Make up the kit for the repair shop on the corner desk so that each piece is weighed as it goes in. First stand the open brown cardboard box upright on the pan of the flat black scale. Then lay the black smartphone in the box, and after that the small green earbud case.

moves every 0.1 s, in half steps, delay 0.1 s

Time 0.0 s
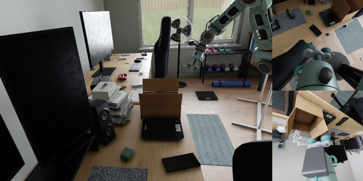C524 R574579481454585475558508419040e619488442 L590561347450578537571512570040e672504277

hold
R489504491
R474512477501498503500
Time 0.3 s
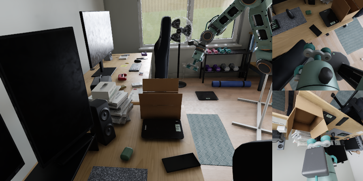C524 R573579481454585475558508419040e618488442 L589561347450578537571512570040e672504277

R450522459502496504500
R432528443503494507500
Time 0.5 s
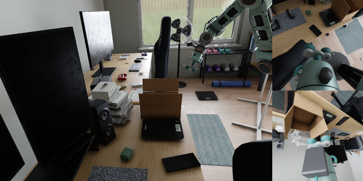C524 R571580479454585475558508419040e617489440 L590561347450578537571512570040e672503277

R419534433502492508500e458536457
R416534429504490509500e456542453
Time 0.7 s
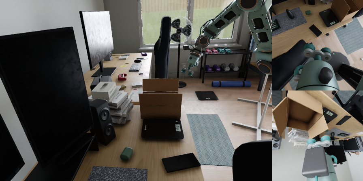C524 R562584471452584475560511421040e614491437 L590561347450578537571512570040e672503277

R416536427505488512500e459544452 L500500500
R414536426506488513500e464544455
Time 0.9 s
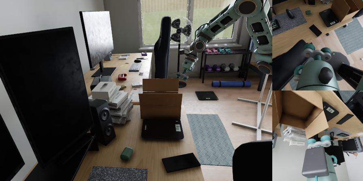C524 R553587464451583474563514424040e609496432 L590561347450578537571512570040e672503277

R414536426505488515500e467546457
R415534428505486515500e469548458
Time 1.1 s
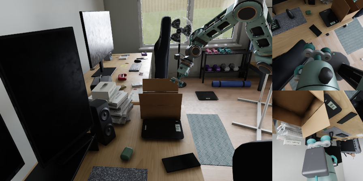C524 R547590459449582474565517426040e605500427 L590561347450578537571512570040e672503277

R415534428505486515500e471550459
R415534428507486516500e472550460
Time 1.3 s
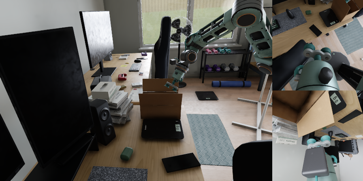C524 R538594451446580473568522430040e602505422 L590561347450578537571512570040e672504277

R413534427507486516500e473550463
R413536427507486516500e476542478
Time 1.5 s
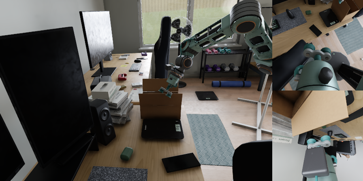C524 R527599442443578472570528435040e599510418 L589561347450578537571512570040e672504277

R415536428507488516500e477538488
R415534428509488517500e478534498
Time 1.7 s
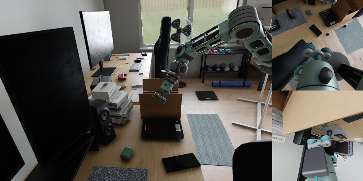C524 R518603435441576471572533439040e596515416 L589561347450578537571512570040e672503277

R415532428509488517500e475538499
R415532428509488517500e472548497
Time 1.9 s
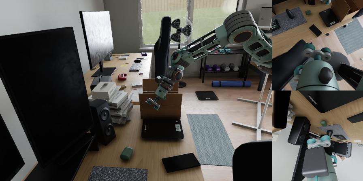C524 R511605429439574471573537442040e594519416 L589561347450578537571512570040e672504277

R415534428507490516500e468552502
R413534427508490514500
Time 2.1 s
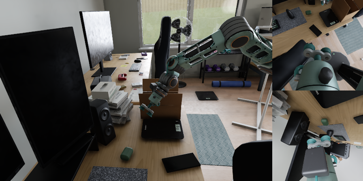C524 R500610420436571470573544448040e591524415 L590561347450578537571512570040e672503277

R414534430508490514500
R414534430508490514500
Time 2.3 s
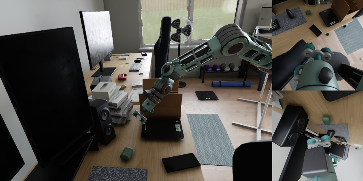C524 R491613413434569470573549452040e587530416 L590561347450578537571512570040e672504277

R415536431506492513500
R418536435505494512500
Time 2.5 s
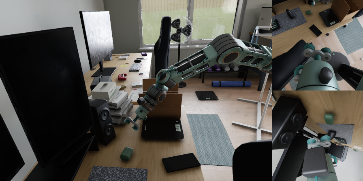C524 R482617405432567470572553456040e584538416 L590561347450578537571512570040e672504277

R429536444506496510500
R444532457503498507500e478598533
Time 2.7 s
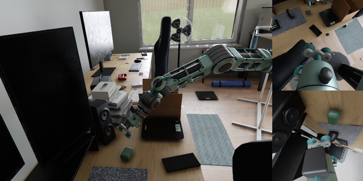C524 R474621399431565469571556459040e580549418 L589561347450578537571512570040e672504277

R466522475501498505500e484570530
Re494530515
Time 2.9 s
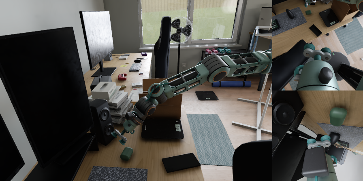C524 R469625394430565469571558460040e578560421 L589561347450578537571512570040e672504277

R497500501
hold
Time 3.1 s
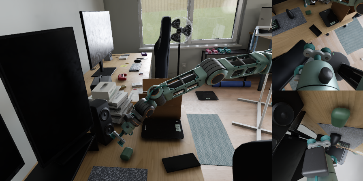C524 R468625394429564469570559460040e577564423 L589561347450578537571512570040e672503277

hold
R497510505
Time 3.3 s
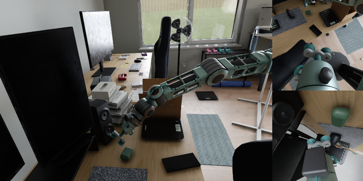C524 R468625394429564469570559460040e577564423 L590561347450578537571512570040e671503277

R497526512
R498540515
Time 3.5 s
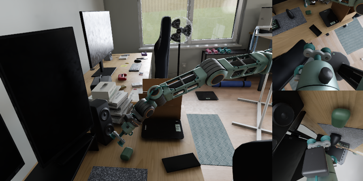C524 R468626394429564469570559461040e577564423 L589561347450578537571512570040e671503277

R496544514499500502500
R498538508
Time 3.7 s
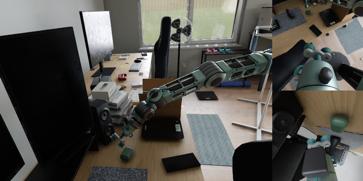C524 R467631396429564469570559461040e576568425 L590561347450578537571512570040e671503277

R498528503
R500516500
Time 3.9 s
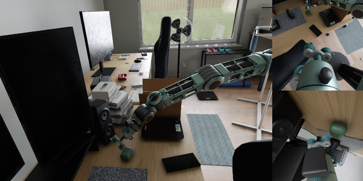C524 R467635397429563469570559460040e576572426 L589561347450578537571512570040e671503277

hold
hold
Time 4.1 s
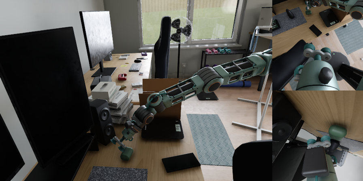C524 R467636397429563469570560460040e576575427 L589561347450578537571512570040e671503277

hold
hold
R505502499
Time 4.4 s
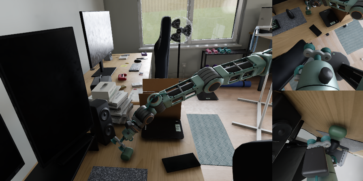C524 R467636397429563469570559460040e576575427 L590561347450578537571512570040e671503277

R515502498
R526502495
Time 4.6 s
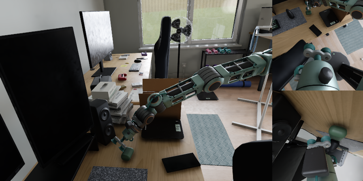C524 R468636397429563469570559460040e576574426 L589561347450578537571512570040e671503277

R536502494
R544502493
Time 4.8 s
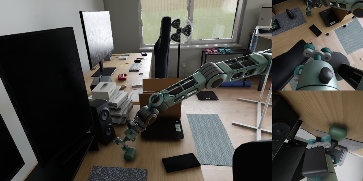C524 R471636396429563469570559460040e577569423 L590561347450578537571512570040e671503277

R549502492
R551502493
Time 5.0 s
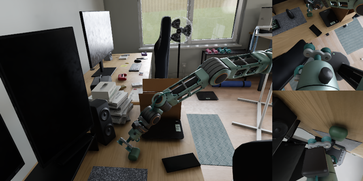C524 R475636396429563469570559460040e578562420 L590561347450578537571512570040e671503277

R551502493
R549504492
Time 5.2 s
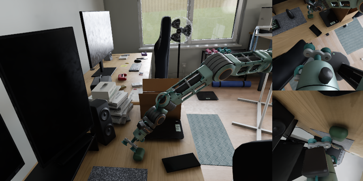C524 R481636395429563469570559460040e580557416 L590561347450578537571512570040e671503277

R546504493503500499500
R541502494
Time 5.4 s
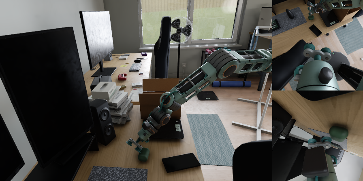C524 R486637394429563469570559460040e581552413 L590561347450578537571512570040e671503277

R534502494
R521504496
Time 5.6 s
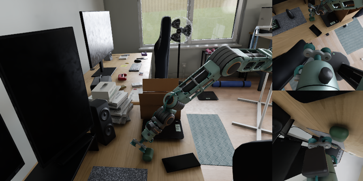C524 R490637394429563470570560460040e583549411 L590561347450578537571512570040e671503277

hold
R500502500
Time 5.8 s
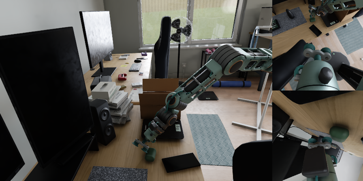C524 R492637393429563470570560460040e584547409 L590561347450578537571512570040e671503277

hold
hold
R499488502
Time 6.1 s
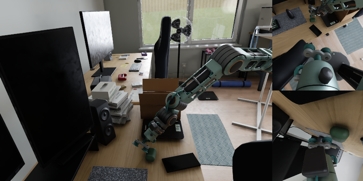C524 R492637393429563470570559460040e584547409 L590561347450578537571512570040e671503277

R499468502499500497500e502472513
R500440504499502495500e506446522
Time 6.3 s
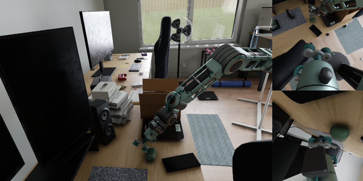C524 R492635393429563470570559460040e584547409 L589561347450578537571512570040e671503277

R503414511497506489500e514426523
R508400521499508483500e522416522
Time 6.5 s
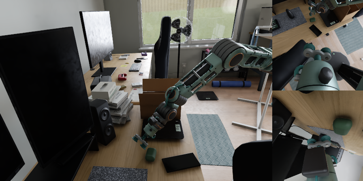C524 R492629394430565470571557459040e585542412 L589561347450578537571512570040e672504277

R515398534499510478500e526416527
R520406552497512477500e526418534
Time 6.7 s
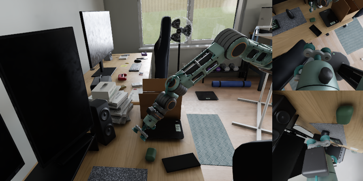C524 R493621396433568471573553457040e587533414 L589561347450578537571512570040e672503277

R526416566498512476500
R531432581499514474500
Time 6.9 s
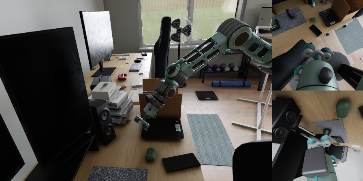C524 R496609402438574474575545452040e590524417 L590561347450578537571512570040e672504277

R535446590499514474500
R539462598500516472500
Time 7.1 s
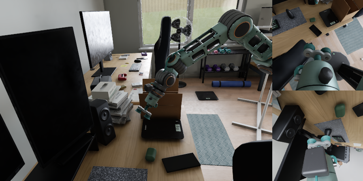C524 R499602411444579476577538448040e592517422 L590561347450578537571512570040e672503277

R540474601500518472500
R541484603500518472500e511472548
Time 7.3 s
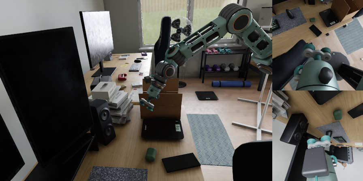C524 R504598421451584479577531444040e594512428 L590561347450578537571512570040e672503277

R542488606501518470500
R543490604503520472500
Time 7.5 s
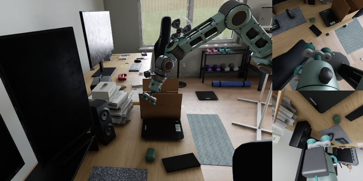C524 R508597431458589482576523439040e596508433 L590561347450578537571512570040e672504277

R543490604505520473500
R543492604504520474500
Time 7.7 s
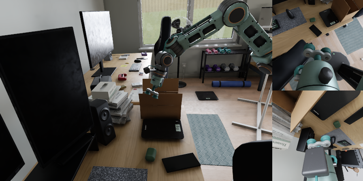C524 R513596442466593485573516434040e596506438 L589561347450578537571512570040e672504277

R543494604504520474500
R541502603505518475500
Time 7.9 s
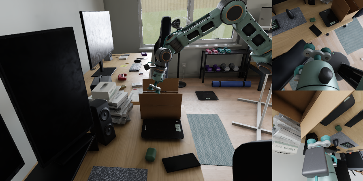C524 R517595452473596488570511429040e597504443 L590561347450578537571512570040e672504277

R539512602507518476500e493506531
R539528595506518478500
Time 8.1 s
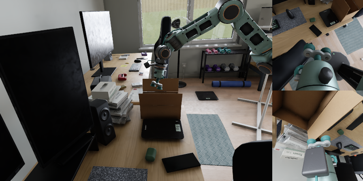C524 R522595463481598491566506425040e598504448 L590561347450578537571512570040e672504277

R537548590508518479500
R530568574507516481500
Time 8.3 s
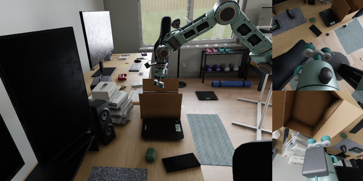C524 R526599473488599494561503421040e596505451 L590561347450578537571512570040e672503277

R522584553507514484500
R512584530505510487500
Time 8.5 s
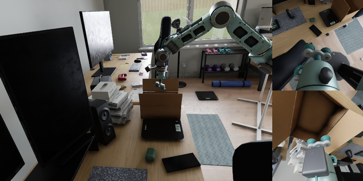C524 R529606480495600497557501418040e593508455 L590561347450578537571512570040e672503277

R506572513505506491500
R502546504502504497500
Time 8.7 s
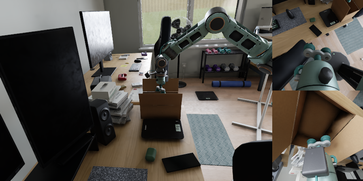C524 R530615483499600499554500416040e589514456 L589561347450578537571512570040e672503277

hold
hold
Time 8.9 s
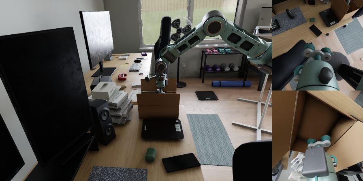C524 R530619483500600500553500415040e587517456 L589561347450578537571512570040e672503277

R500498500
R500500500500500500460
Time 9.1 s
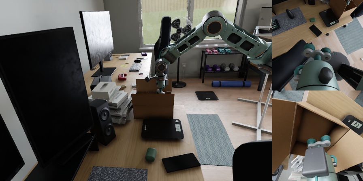C524 R530619483500600500553500415040e587517456 L590561347450578537571512570040e672503277

R490512501
R478528501
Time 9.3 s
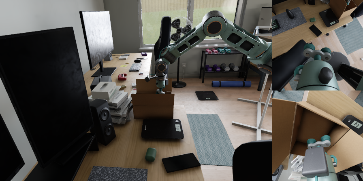C524 R530619483500600500553500415040e587518456 L590561347450578537571512570040e672503277

R467552504
R463576504500498500500e463574511
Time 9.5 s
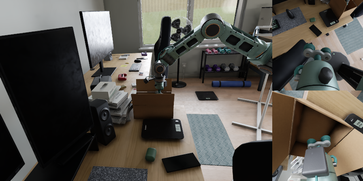C524 R527623483500600500553500415000e585520457 L590561347450578537571512570040e672503277

R467586504e464580509
R476584502e472574509
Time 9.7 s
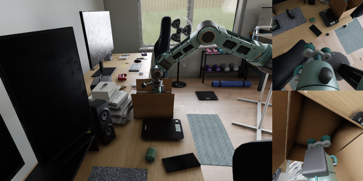C524 R524629484501600500553500415000e582528459 L590561347450578537571512570040e672504277

R487572499e479560508
R494560499e485548505
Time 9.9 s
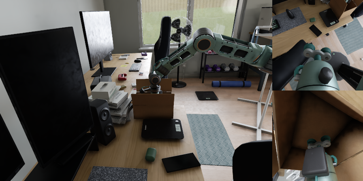C524 R521640484501600500554500416000e578536460 L589561347450578537571512570040e672504277

R497544501e491534504
R500532500e492526505
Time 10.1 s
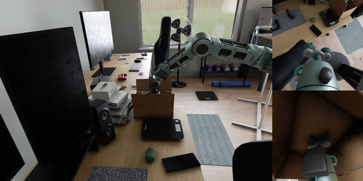C524 R521645484501600500554500416000e577541460 L589561347450578537571512570040e672503277

R500518500e496514502
Re498506499
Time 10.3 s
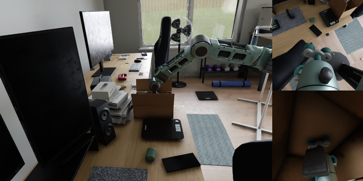C524 R520649484501600500554500416000e576544461 L589561347450578537571512570040e672503277

R500502500
hold
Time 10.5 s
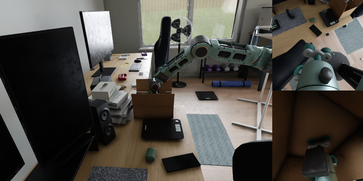C524 R520649484500600500554500416000e576545461 L590561347450578537571512570040e672503277

hold
R504490500
R510472499
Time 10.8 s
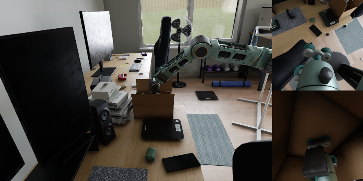C524 R521649484500600500554500416000e576545460 L590561347450578537571512570040e672504277

R515454490500492500500
R521444480500482500500
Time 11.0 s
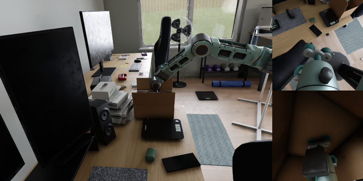C524 R521647484500600500554500416000e576542460 L589561347450578537571512570040e672504277

R520448470500472500500
R517462464500466500500
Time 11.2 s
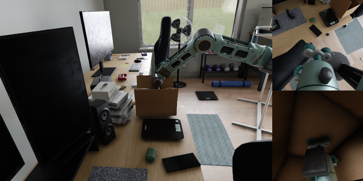C524 R524640481500600500561500420000e578536458 L590561347450578537571512570040e672504277

R512480461501464498500
R509490461501464498500
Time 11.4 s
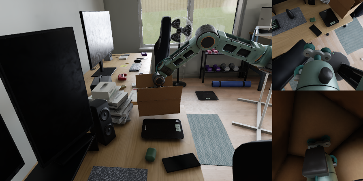C524 R525637478500600500568500427000e579532454 L590561347450578537571512570040e672503277

R506496462500462500500
R506498462500462500500e500500461
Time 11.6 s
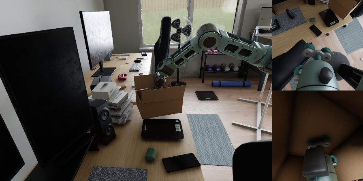C524 R526636474500600500577500436000e580531450 L589561347450578537571512570040e672504277

R505498464500462500500e500504461
R503500464500464500500
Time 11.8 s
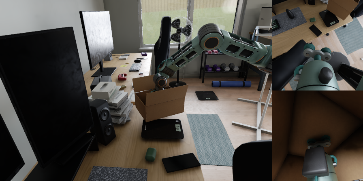C524 R527636469500600500587500451000e580531446 L590561347450578537571512570040e672503277

R500500465500464500500
R499500467500462500500
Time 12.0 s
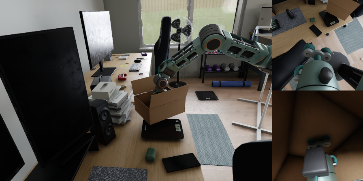C524 R527636466500600500593500463000e580531442 L589561347450578537571512570040e672504277

R496500467498462499500
R494502466500464500500
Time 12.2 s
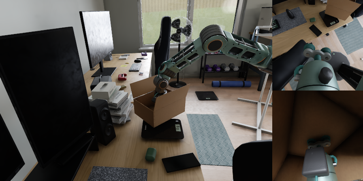C524 R527636462500600500597500477000e580531439 L589561347450578537571512570040e672504277

R494502466500464500500
R493502465500462500500
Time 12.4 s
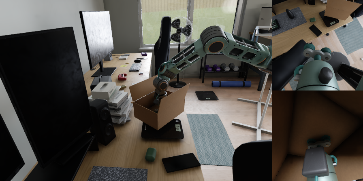C524 R526637459500600500599500490000e580532437 L589561347450578537571512570040e672504277

R490500466500462500500
R490502466500462500500
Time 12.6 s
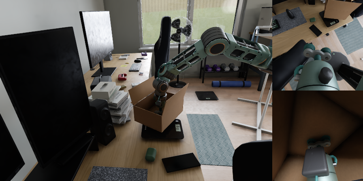C524 R525637455500600500600500504000e580533434 L590561347450578537571512570040e672504277

R488502465499462502500
R488502462499462502500
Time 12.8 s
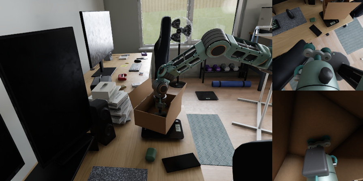C524 R524637452500600501598500518000e580535431 L589561347450578537571512570040e672504277

R486504461500464500500
R482504459500464500500e497524477
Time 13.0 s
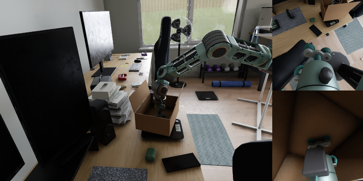C524 R523638449500600500596500528000e580536429 L589561347450578537571512570040e672504277

R482504457500466500500
R482504457500470500500
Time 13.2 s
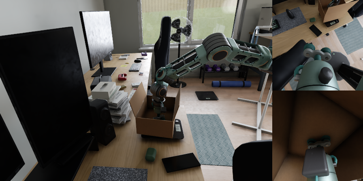C524 R521638443500600500590500543000e580539427 L589561347450578537571512570040e672504277

R485502466500480500500
hold
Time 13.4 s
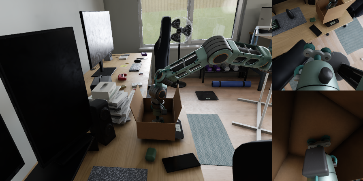C524 R519639439500600501585499552000e580541425 L589561347450578537571512570040e672504277

R499498497497498501500
hold
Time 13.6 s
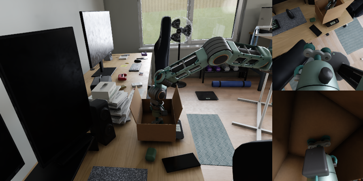C524 R518639438500600501584500554000e580542424 L589561347450578537571512570040e672504277

hold
R501508503
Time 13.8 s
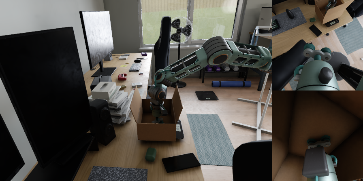C524 R518639438500600500584500554000e580542425 L590561347450578537571512570040e672504277

R503520507500498500500
R503526507
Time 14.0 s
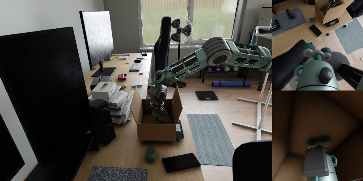C524 R518640438500600500584500554000e579542425 L590561347450578537571512570040e672504277

R501522505
R502514501
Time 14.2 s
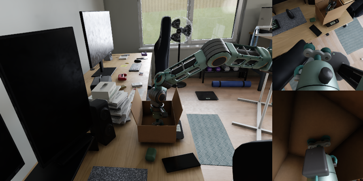C524 R519643439500600500584500555000e579544425 L589561347450578537571512570040e672504277

hold
R502504501
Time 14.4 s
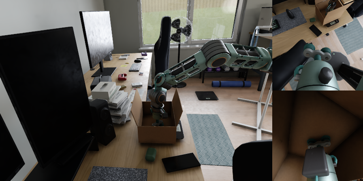C524 R519644439500600500584500555000e579545425 L590561347450578537571512570040e672504277

hold
hold
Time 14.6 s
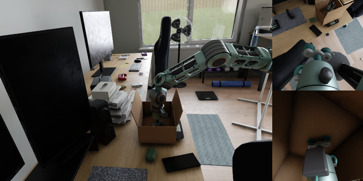C524 R519644439500600500584500555000e579545425 L590561347450578537571512570040e672504277

Re499496506
Re498482522
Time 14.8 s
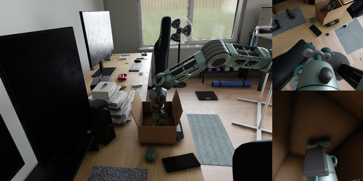C524 R519644439500600500584500555000e579545425 L590561347450578537571512570040e672504277

Re499470537
R499502502500500500500e498472543
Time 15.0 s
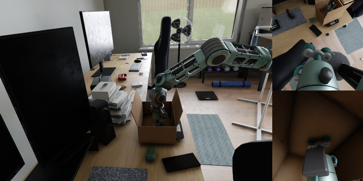C524 R519644439500600500583500555000e578543427 L590561347450578537571512570040e672503277

Re498476546
Re496482549
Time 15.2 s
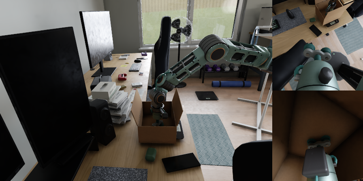C524 R519644439500600500583500555000e578540431 L590561347450578537571512570040e672503277

Re497486552
R500500500e496492554
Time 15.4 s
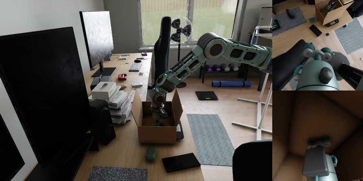C524 R519644439500600500583500555000e578538436 L590561347450578537571512570040e672504277

Re495500551
R502500501500500500530e496504546
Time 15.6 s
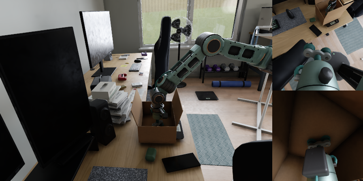C524 R519644439500600500583500555000e578537442 L590561347450578537571512570040e672504277

R501498503e497504533
R499496502
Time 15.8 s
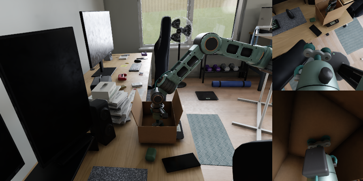C524 R519645439500600500583500555000e577538446 L590561347450578537571512570040e672504277

R499494502 L500500500
R501494498
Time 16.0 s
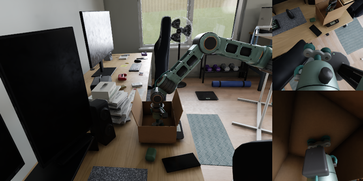C524 R519644439500600500583500555040e577538448 L589561347450578537571512570040e672503277

R501494498
R500490500
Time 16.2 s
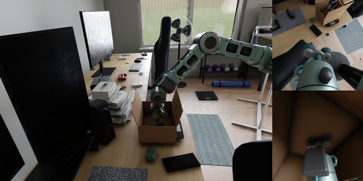C524 R519644439500600500583500555040e577537448 L589561347450578537571512570040e672503277

R500474500500498500500
R500452500500494500500
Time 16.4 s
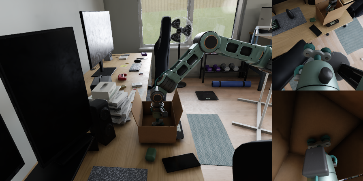C524 R519642439500600500583500555040e577537448 L589561347450578537571512570040e672503277

R502426497500486500500
R503404490502476501500
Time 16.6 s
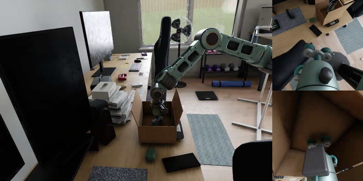C524 R519639439500600500582500557040e579534448 L589561347450578537571512570040e672503277

R507394481502468501500
R511392469501464498500
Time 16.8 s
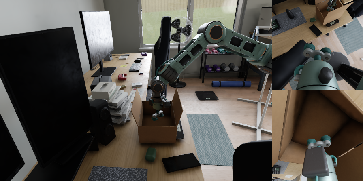C524 R519626437499600500576501566040e582527448 L589561347450578537571512570040e672503277

R515402455501462498500
R518412443501462498500
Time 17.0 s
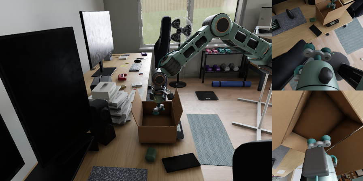C524 R520615434500600500566500575040e586519446 L589561347450578537571512570040e672503277

R522428432501462498500
R525442422500460500500
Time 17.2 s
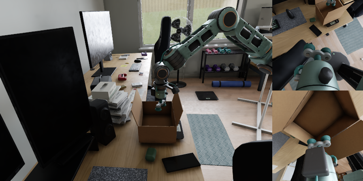C524 R522606428500600500555500583040e590514442 L589561347450578537571512570040e672503277

R529458412500460500500
R532472407501460498500
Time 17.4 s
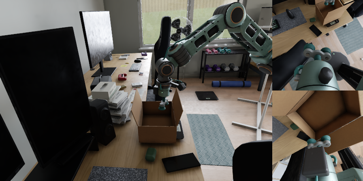C524 R524602421499600500546500589040e593510438 L589561347450578537571512570040e672503277

R533488401499462497500
R535506398498462499500
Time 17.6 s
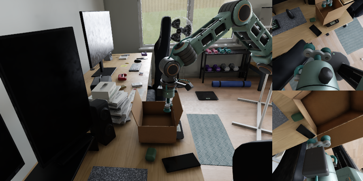C524 R528598409500600501529499596040e596508433 L590561347450578537571512570040e672503277

R534534404500464500500
R530562415500468500500
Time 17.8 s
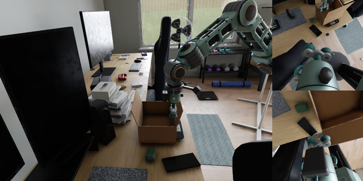C524 R532599398500600500516500599040e598508427 L589561347450578537571512570040e672503277

R522586436498476499500
R514600457498486499500
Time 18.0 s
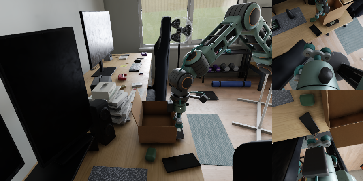C524 R535607390500600501505499600040e597511421 L590561347450578537571512570040e672503277

R507608476
R504606489
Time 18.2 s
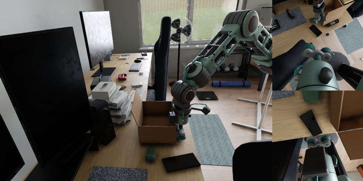C524 R536617386500600500501500600040e595516417 L589561347450578537571512570040e672503277

R503590495
R501568498
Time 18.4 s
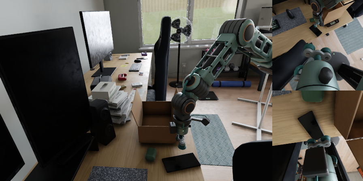C524 R536628385500600500501500600040e591523415 L589561347450578537571512570040e672503277

R500538500
hold
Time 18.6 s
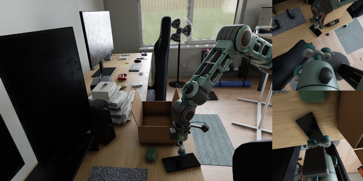C524 R536635385500600500501500600040e589528414 L589561347450578537571512570040e672503277

hold
hold
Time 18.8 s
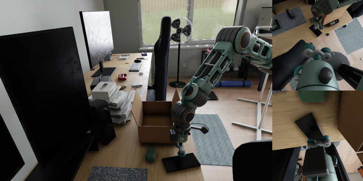C524 R536635385500600500501500600040e589529413 L589561347450578537571512570040e672503277

hold
R498522503500498500460
R495542504
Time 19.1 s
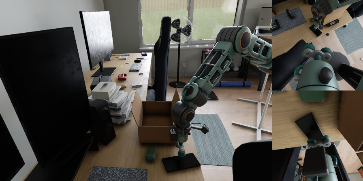C524 R536635385500600500501500600040e589529413 L589561347450578537571512570040e672503277

R496552502
R498548503
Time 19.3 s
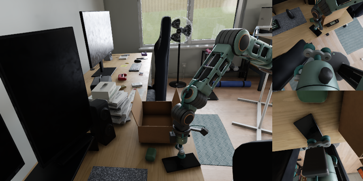C524 R536639386500600500500500600040e588532413 L590561347450578537571512570040e672504277

R499538502
R500528500
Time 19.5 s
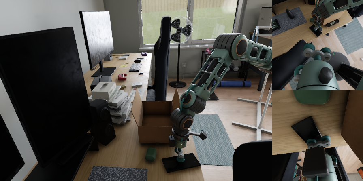C524 R536645386500600500500500600000e586536413 L589561347450578537571512570040e672503277

hold
R502506501
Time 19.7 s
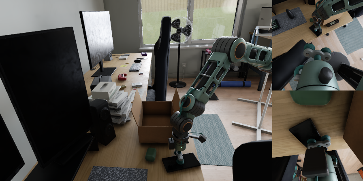C524 R535648386500600500500500600000e585538412 L590561347450578537571512570040e672503277

hold
hold
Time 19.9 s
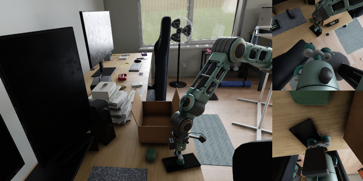C524 R535648386500600499500501600000e585539413 L590561347450578537571512570040e672503277

R499488502
R499464502503496499500
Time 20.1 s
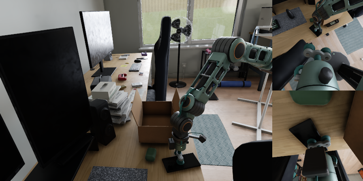C524 R535648386500600499500501600000e585538413 L590561347450578537571512570040e672503277

R500430500502488501500
R502404501504480500500
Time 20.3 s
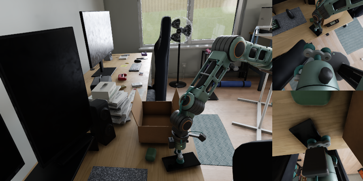C524 R535646386500600499500501600000e586536413 L589561347450578537571512570040e672504277

R502390501504474500500
R500388500504470500500
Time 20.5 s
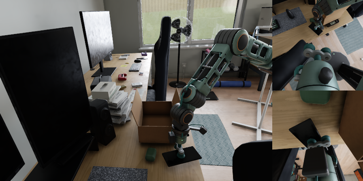C524 R535636386500600498492502600000e589529414 L589561347450578537571512570040e672504277

R500388500504466500500
R499386502504464500500
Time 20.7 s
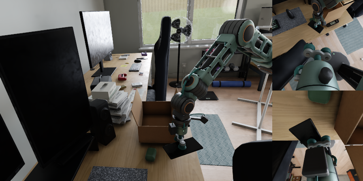C524 R536624386500600498482502598000e592522415 L590561347450578537571512570040e672503277

R500388504503462499500
R497390510504462500500
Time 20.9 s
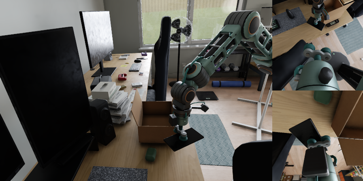C524 R535612386500600499469501595000e596515416 L589561347450578537571512570040e672504277

R492396521504462500500
R488404535504462500500
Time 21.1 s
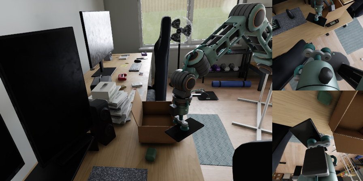C524 R535601387500600498456501590000e600510417 L590561347450578537571512570040e672503277

R483420555503462502500
R478438576503462502500
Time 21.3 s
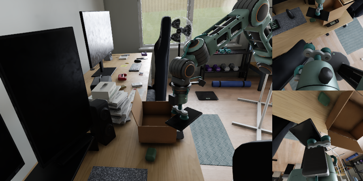C524 R534591390501600499444501583000e603506420 L589561347450578537571512570040e672503277

R475468590502462501500
R469494598502462501500
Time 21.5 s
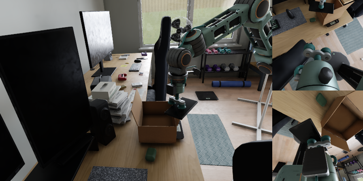C524 R532584398501600499433501574000e604503423 L590561347450578537571512570040e672504277

R470518601503462502500
R470532601502462504500
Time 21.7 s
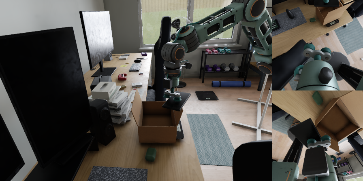C524 R530583408501600498424502565000e603502427 L590561347450578537571512570040e672504277

R473546596502464504500
R475558590502466504500
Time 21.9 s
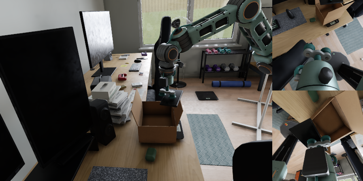C524 R526586418501600498415502553000e601504430 L589561347450578537571512570040e672504277

R477570575502470504500
R482578557502474504500
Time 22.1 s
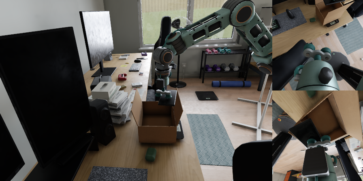C524 R524592428502600499409502542000e597507433 L590561347450578537571512570040e672503277

R488574535502482504500
R495560516502488504500
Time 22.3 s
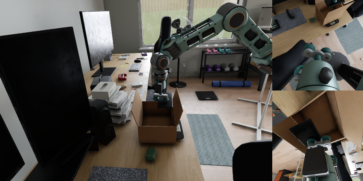C524 R522598433502600499406502535000e593511434 L589561347450578537571512570040e672503277

R500532504
hold
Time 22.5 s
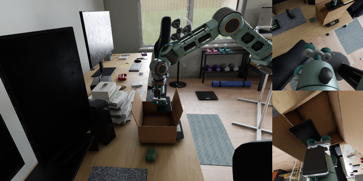C524 R521607437502600499404502529000e590515433 L589561347450578537571512570040e672503277

hold
R500498500501500505500
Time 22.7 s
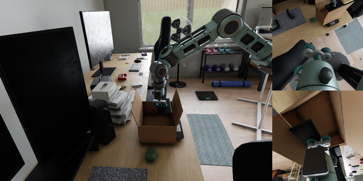C524 R521609437502600500404502528000e590516433 L589561347450578537571512570040e672503277

hold
R500508500
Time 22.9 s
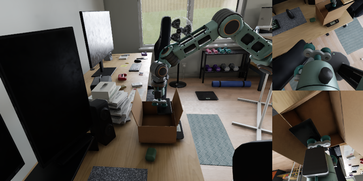C524 R522609437501600500404501528000e590516433 L590561347450578537571512570040e672503277

R500524500
R502548501
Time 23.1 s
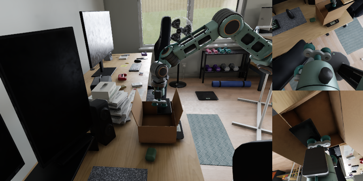C524 R521609437501600500404501528000e590516433 L589561347450578537571512570040e672503277

R502570501
R502580501
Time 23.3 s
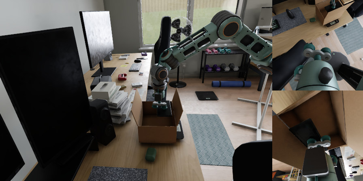C524 R522614437501600500404501528000e588518432 L590561347450578537571512570040e672503277

R501582498
R501574498501500505500
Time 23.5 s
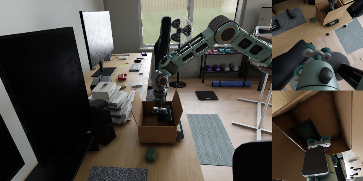C524 R522623437501600500404501528000e586523431 L589561347450578537571512570040e672503277

R500566500
R500554500
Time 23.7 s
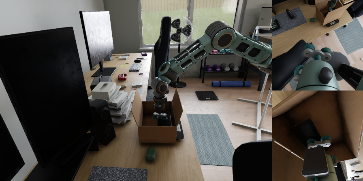C524 R522631437501600500404501528000e583528431 L589561347450578537571512570040e672503277

R500544500
R500534500
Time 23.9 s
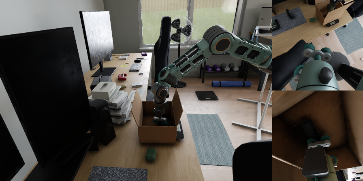C524 R522637437500600500404500528000e581532430 L589561347450578537571512570040e672503277

R500524500
R500514500
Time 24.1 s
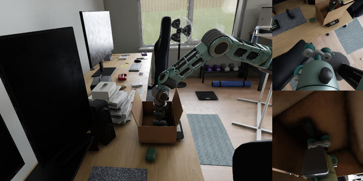C524 R522641437500600500404500528000e580535430 L589561347450578537571512570040e672503277

R500506500
hold
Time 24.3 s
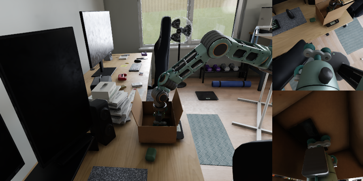C524 R522642437500600500404500528000e580536431 L590561347450578537571512570040e672503277

hold
R500504500499500502530
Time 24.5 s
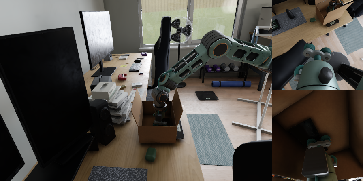C524 R522642437500600500404500528000e580536431 L590561347450578537571512570040e672503277

R500502500
R500500500
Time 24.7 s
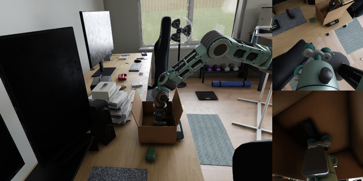C524 R522642437501600500404501528000e580536431 L590561347450578537571512570040e672504277

R500498500
R500492500
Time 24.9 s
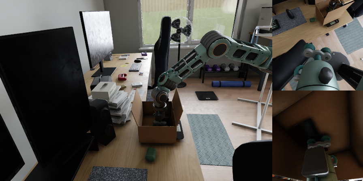C524 R522642437501600499404501528040e580536431 L590561347450578537571512570040e672504277

R500486500
R500470500500502500500
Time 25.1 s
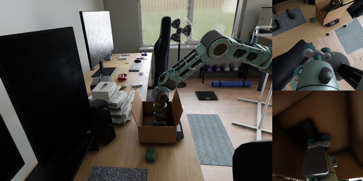C524 R522642437500600500404500528040e580535431 L589561347450578537571512570040e672504277

R499450497500504500500
R499424490500510500500
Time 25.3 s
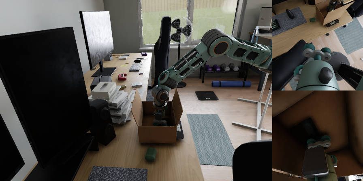C524 R522639437500600500404500529040e581534431 L589561347450578537571512570040e672503277

R496404479500514500500
R491398460500520500500
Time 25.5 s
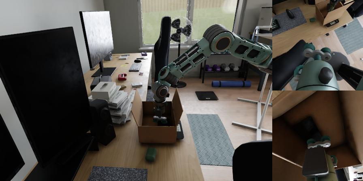C524 R522632436500600499405500532040e583529431 L589561347450578537571512570040e672503277

R486408441501522498500
R481430419501524498500
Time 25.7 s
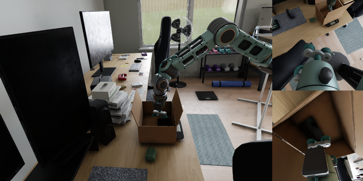C524 R521621432499600499407500538040e586522430 L590561347450578537571512570040e672503277

R477456402500526500500
R476482392500526500500
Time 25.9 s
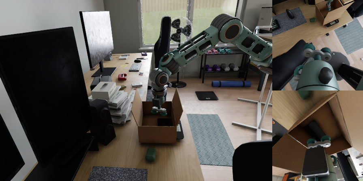C524 R520615427500600500410500544040e588520429 L590561347450578537571512570040e672503277

R475504390498526499500
R475522390498526499500
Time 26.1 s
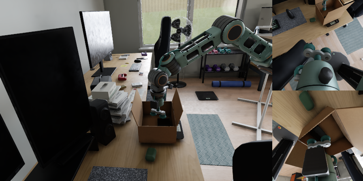C524 R516611413500600500416500554040e588522425 L590561347450578537571512570040e672503277

R476536395500524500500
R479556411499522502500
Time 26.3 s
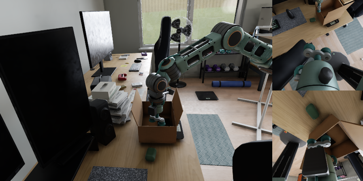C524 R513612402500600500421500562040e586529422 L590561347450578537571512570040e672503277

R485572428497518501500
R491574457497514501500
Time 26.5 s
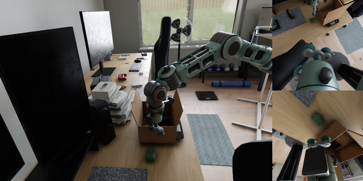C524 R511618392500600501426500568040e583538417 L589561347450578537571512570040e672503277

R495564481499508502500
R499538495
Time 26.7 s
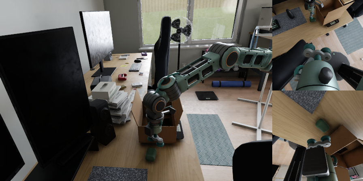C524 R510625387501600500430500572040e582546415 L589561347450578537571512570040e672503277

hold
R500500500500500500500
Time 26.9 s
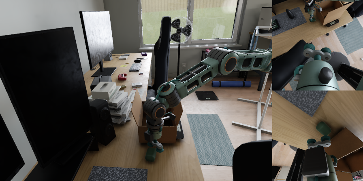C524 R510630386500600500431500573040e581550414 L589561347450578537571512570040e672503277

hold
R499500502
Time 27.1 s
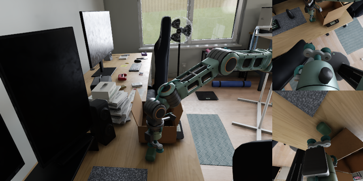C524 R510630386500600500431500573040e581550414 L589561347450578537571512570040e672503277

R499502502500500500460
R499520502
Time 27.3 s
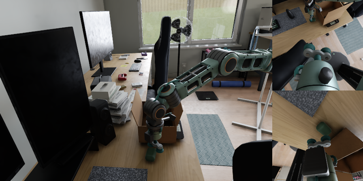C524 R510630386500600500431500573040e581551415 L589561347450578537571512570040e672503277

R498540503
R496552502
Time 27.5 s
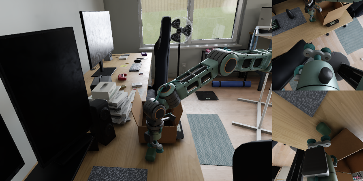C524 R509632386500600500431500573040e581552415 L590561347450578537571512570040e672503277

R496550502
R499538502
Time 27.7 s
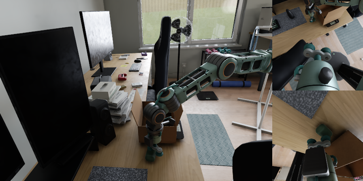C524 R509637386500600500431500573000e580556415 L589561347450578537571512570040e672503277

R500526500
R500514500
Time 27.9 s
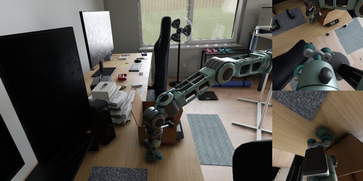C524 R509642387500600500431500573000e580560415 L589561347450578537571512570040e672503277

hold
hold
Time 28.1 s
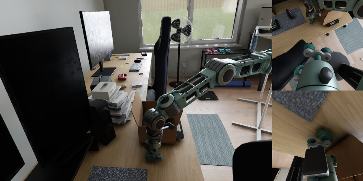C524 R509642387499600501431498572000e580561414 L590561347450578537571512570040e672503277

hold
R502488501
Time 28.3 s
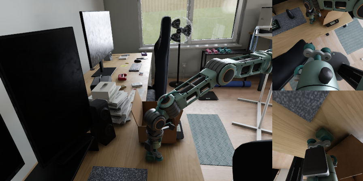C524 R509642387499600502431498572000e580561414 L590561347450578537571512570040e672503277

R502466501
R501430503
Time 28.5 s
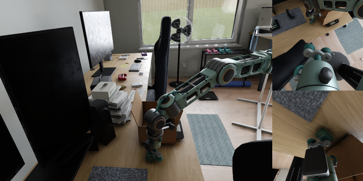C524 R509642387499600502431498572000e580560414 L590561347450578537571512570040e672504277

R501406505
R502390513
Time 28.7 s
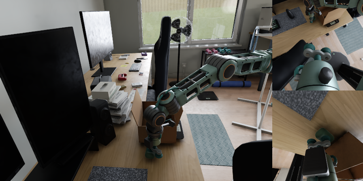C524 R509638387499600502431498572000e581554414 L589561347450578537571512570040e672504277

R503390523496500495500
R503396539
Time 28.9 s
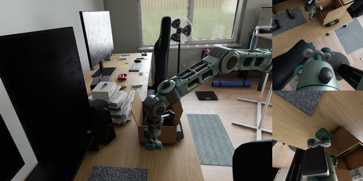C524 R509625388498600502431498573000e582546415 L590561347450578537571512570040e672503277

R502404555
R502420575
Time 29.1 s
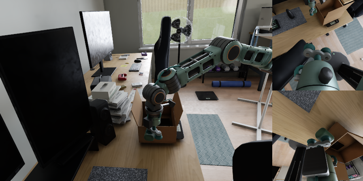C524 R509614391499600501431498572000e584537417 L589561347450578537571512570040e672503277

R503442593
R505466605
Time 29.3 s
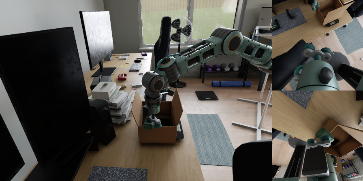C524 R509607396499600501431498572000e585530422 L589561347450578537571512570040e672503277

R503482611
R503496611
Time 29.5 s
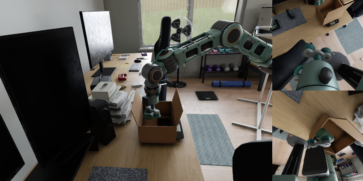C524 R510601409499600501431499573000e586524427 L590561347450578537571512570040e672504277

R503504604
R503514581
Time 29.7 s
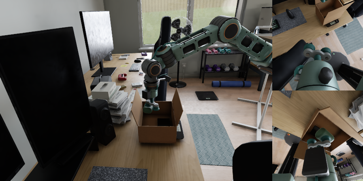C524 R510600421499600500431499573000e587520432 L590561347450578537571512570040e672504277

R502522555
R501518529
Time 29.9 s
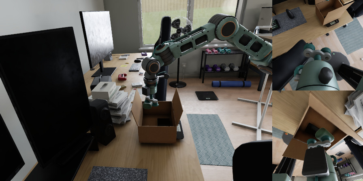C524 R511601430499600500431499572000e587519436 L590561347450578537571512570040e672504277

R501508510
hold
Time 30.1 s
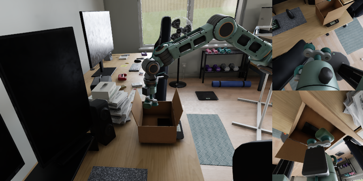C524 R511604434499600500431499572000e586520437 L589561347450578537571512570040e672504277

hold
R501518498
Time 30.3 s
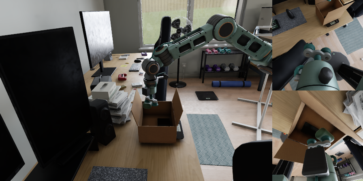C524 R511604434499600501431499572000e586520437 L589561347450578537571512570040e672503277

R499538497
R499562497496500495500
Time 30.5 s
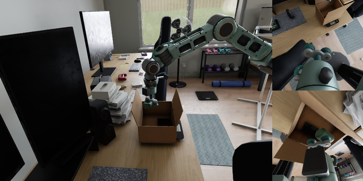C524 R511605434499600501431499572000e586520437 L590561347450578537571512570040e672503277

R499578497
R501584498
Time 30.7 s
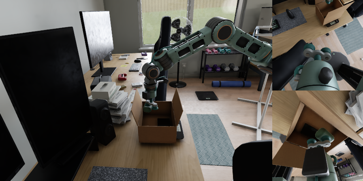C524 R511611433500600501431499572000e584524437 L590561347450578537571512570040e672503277

R500580500
R500570500
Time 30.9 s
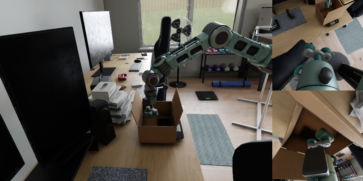C524 R511620433500600500431500572000e582529436 L589561347450578537571512570040e672503277

R500562500
R501552498495502497500
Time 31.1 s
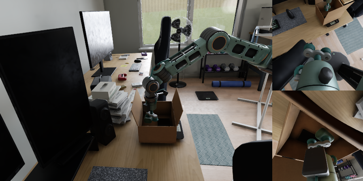C524 R511627433500600500431500572000e580533436 L589561347450578537571512570040e672503277

R503542499
R502530501
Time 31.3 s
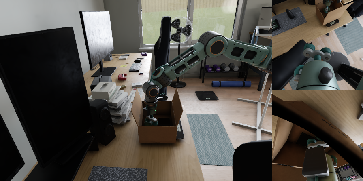C524 R510633433500600500431500573000e578537436 L589561347450578537571512570040e672503277

R500520500
R500510500
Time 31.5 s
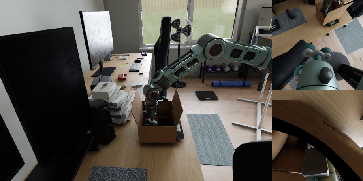C524 R511636433500600500431500573000e578539436 L589561347450578537571512570040e672503277

hold
hold
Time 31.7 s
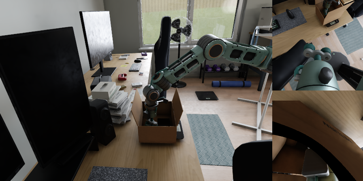C524 R511637433500600500432500573000e578540436 L590561347450578537571512570040e672503277

R500504500500500500530
R500500500
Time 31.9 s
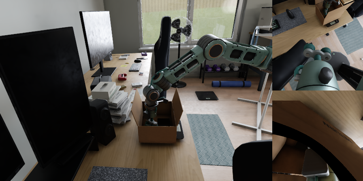C524 R511637433499600500431500573000e578540436 L590561347450578537571512570040e672503277

hold
R500498500
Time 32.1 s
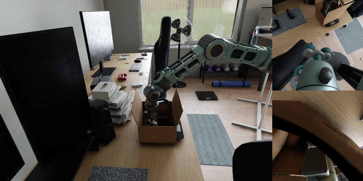C524 R510637433498600501431498573000e578539435 L590561347450578537571512570040e672504277

R502494501
R502488501
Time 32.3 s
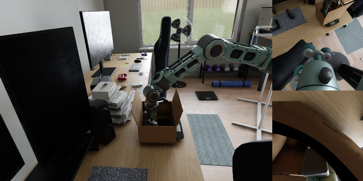C524 R510637433499600501431499573040e578539435 L589561347450578537571512570040e672504277

R501472498
R500452500
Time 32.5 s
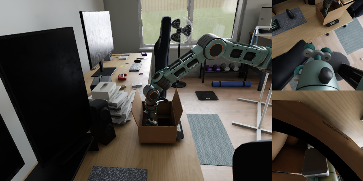C524 R511636433499600500432499573040e578539436 L589561347450578537571512570040e672503277

R500424500
R502404501
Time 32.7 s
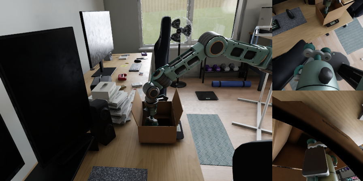C524 R510632433499600500431500573040e579536436 L589561347450578537571512570040e672503277

R500392500
R500388500
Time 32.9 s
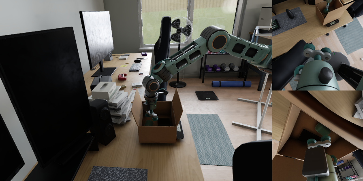C524 R511622433499600500432500573040e581529436 L589561347450578537571512570040e672503277

R500388500
R502394501501500503500
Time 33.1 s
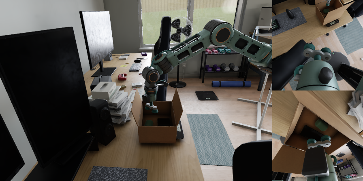C524 R511610433499600500432500573040e584523437 L590561347450578537571512570040e672503277

R504416500498500515500
R508440502497500528500
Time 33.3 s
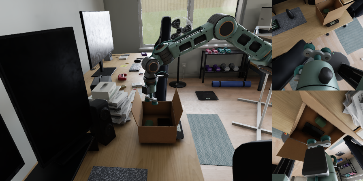C524 R511602433499600500432499573040e588518438 L589561347450578537571512570040e672503277

R511456502496500537500
R511464502497500540500
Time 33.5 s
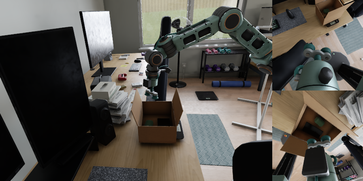C524 R511593433489599498432493573040e593511437 L589561347450578537571512570040e672503277

R512468503498500538500
R514470504496498537500
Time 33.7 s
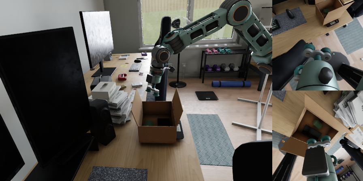C524 R513589433475597497434485573040e599504436 L590561347450578537571512570040e672503277

R517472503496498537500
R520474502495500539500
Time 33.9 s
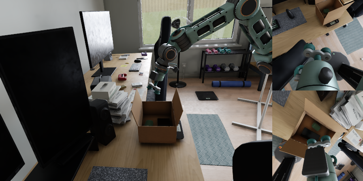C524 R514586434462592496436477573040e604499434 L589561347450578537571512570040e672503277

R522474502495500539500
R526476504496500537500
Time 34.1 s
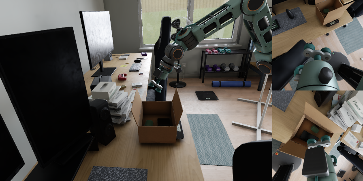C524 R516583434449586494440469574040e609495433 L589561347450578537571512570040e672503277

R530478504496500537500
R532480505497500533500
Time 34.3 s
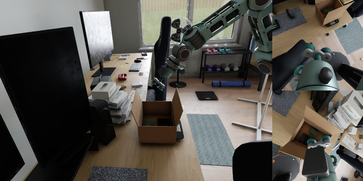C524 R519580434438578493444462574040e614492433 L590561347450578537571512570040e672503277

R521486503498500520500
R509494501499500509500
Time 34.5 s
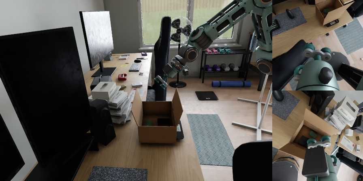C524 R522578434429570492450457575040e618490432 L589561347450578537571512570040e672503277

hold
hold
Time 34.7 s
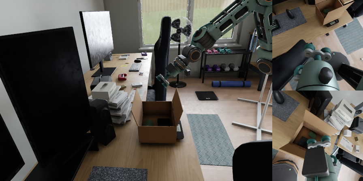C524 R523577435426567492451455575040e619489432 L590561347450578537571512570040e672503277

hold
hold
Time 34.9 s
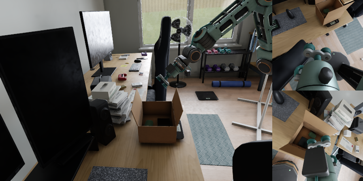C524 R523578434426567492451455575040e619489432 L589561347450578537571512570040e672503277

hold
hold
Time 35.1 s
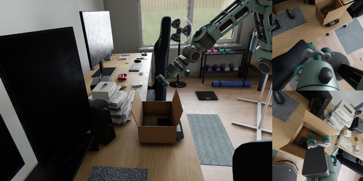C524 R523578434426567492451455575040e619489432 L590561347450578537571512570040e672503277

hold
hold
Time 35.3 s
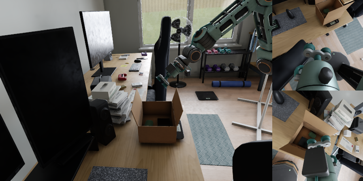C524 R523578434426567492451455575040e619489432 L589561347450578537571512570040e672503277

hold
hold
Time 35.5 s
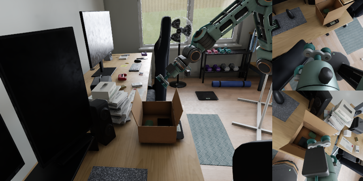C524 R523578434426567492451455575040e619489432 L589561347450578537571512570040e672503277

hold
hold
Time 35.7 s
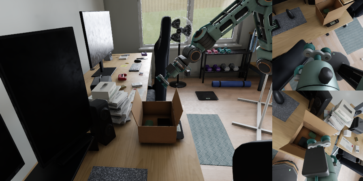C524 R523578434426567492451455575040e619489432 L590561347450578537571512570040e672503277

done
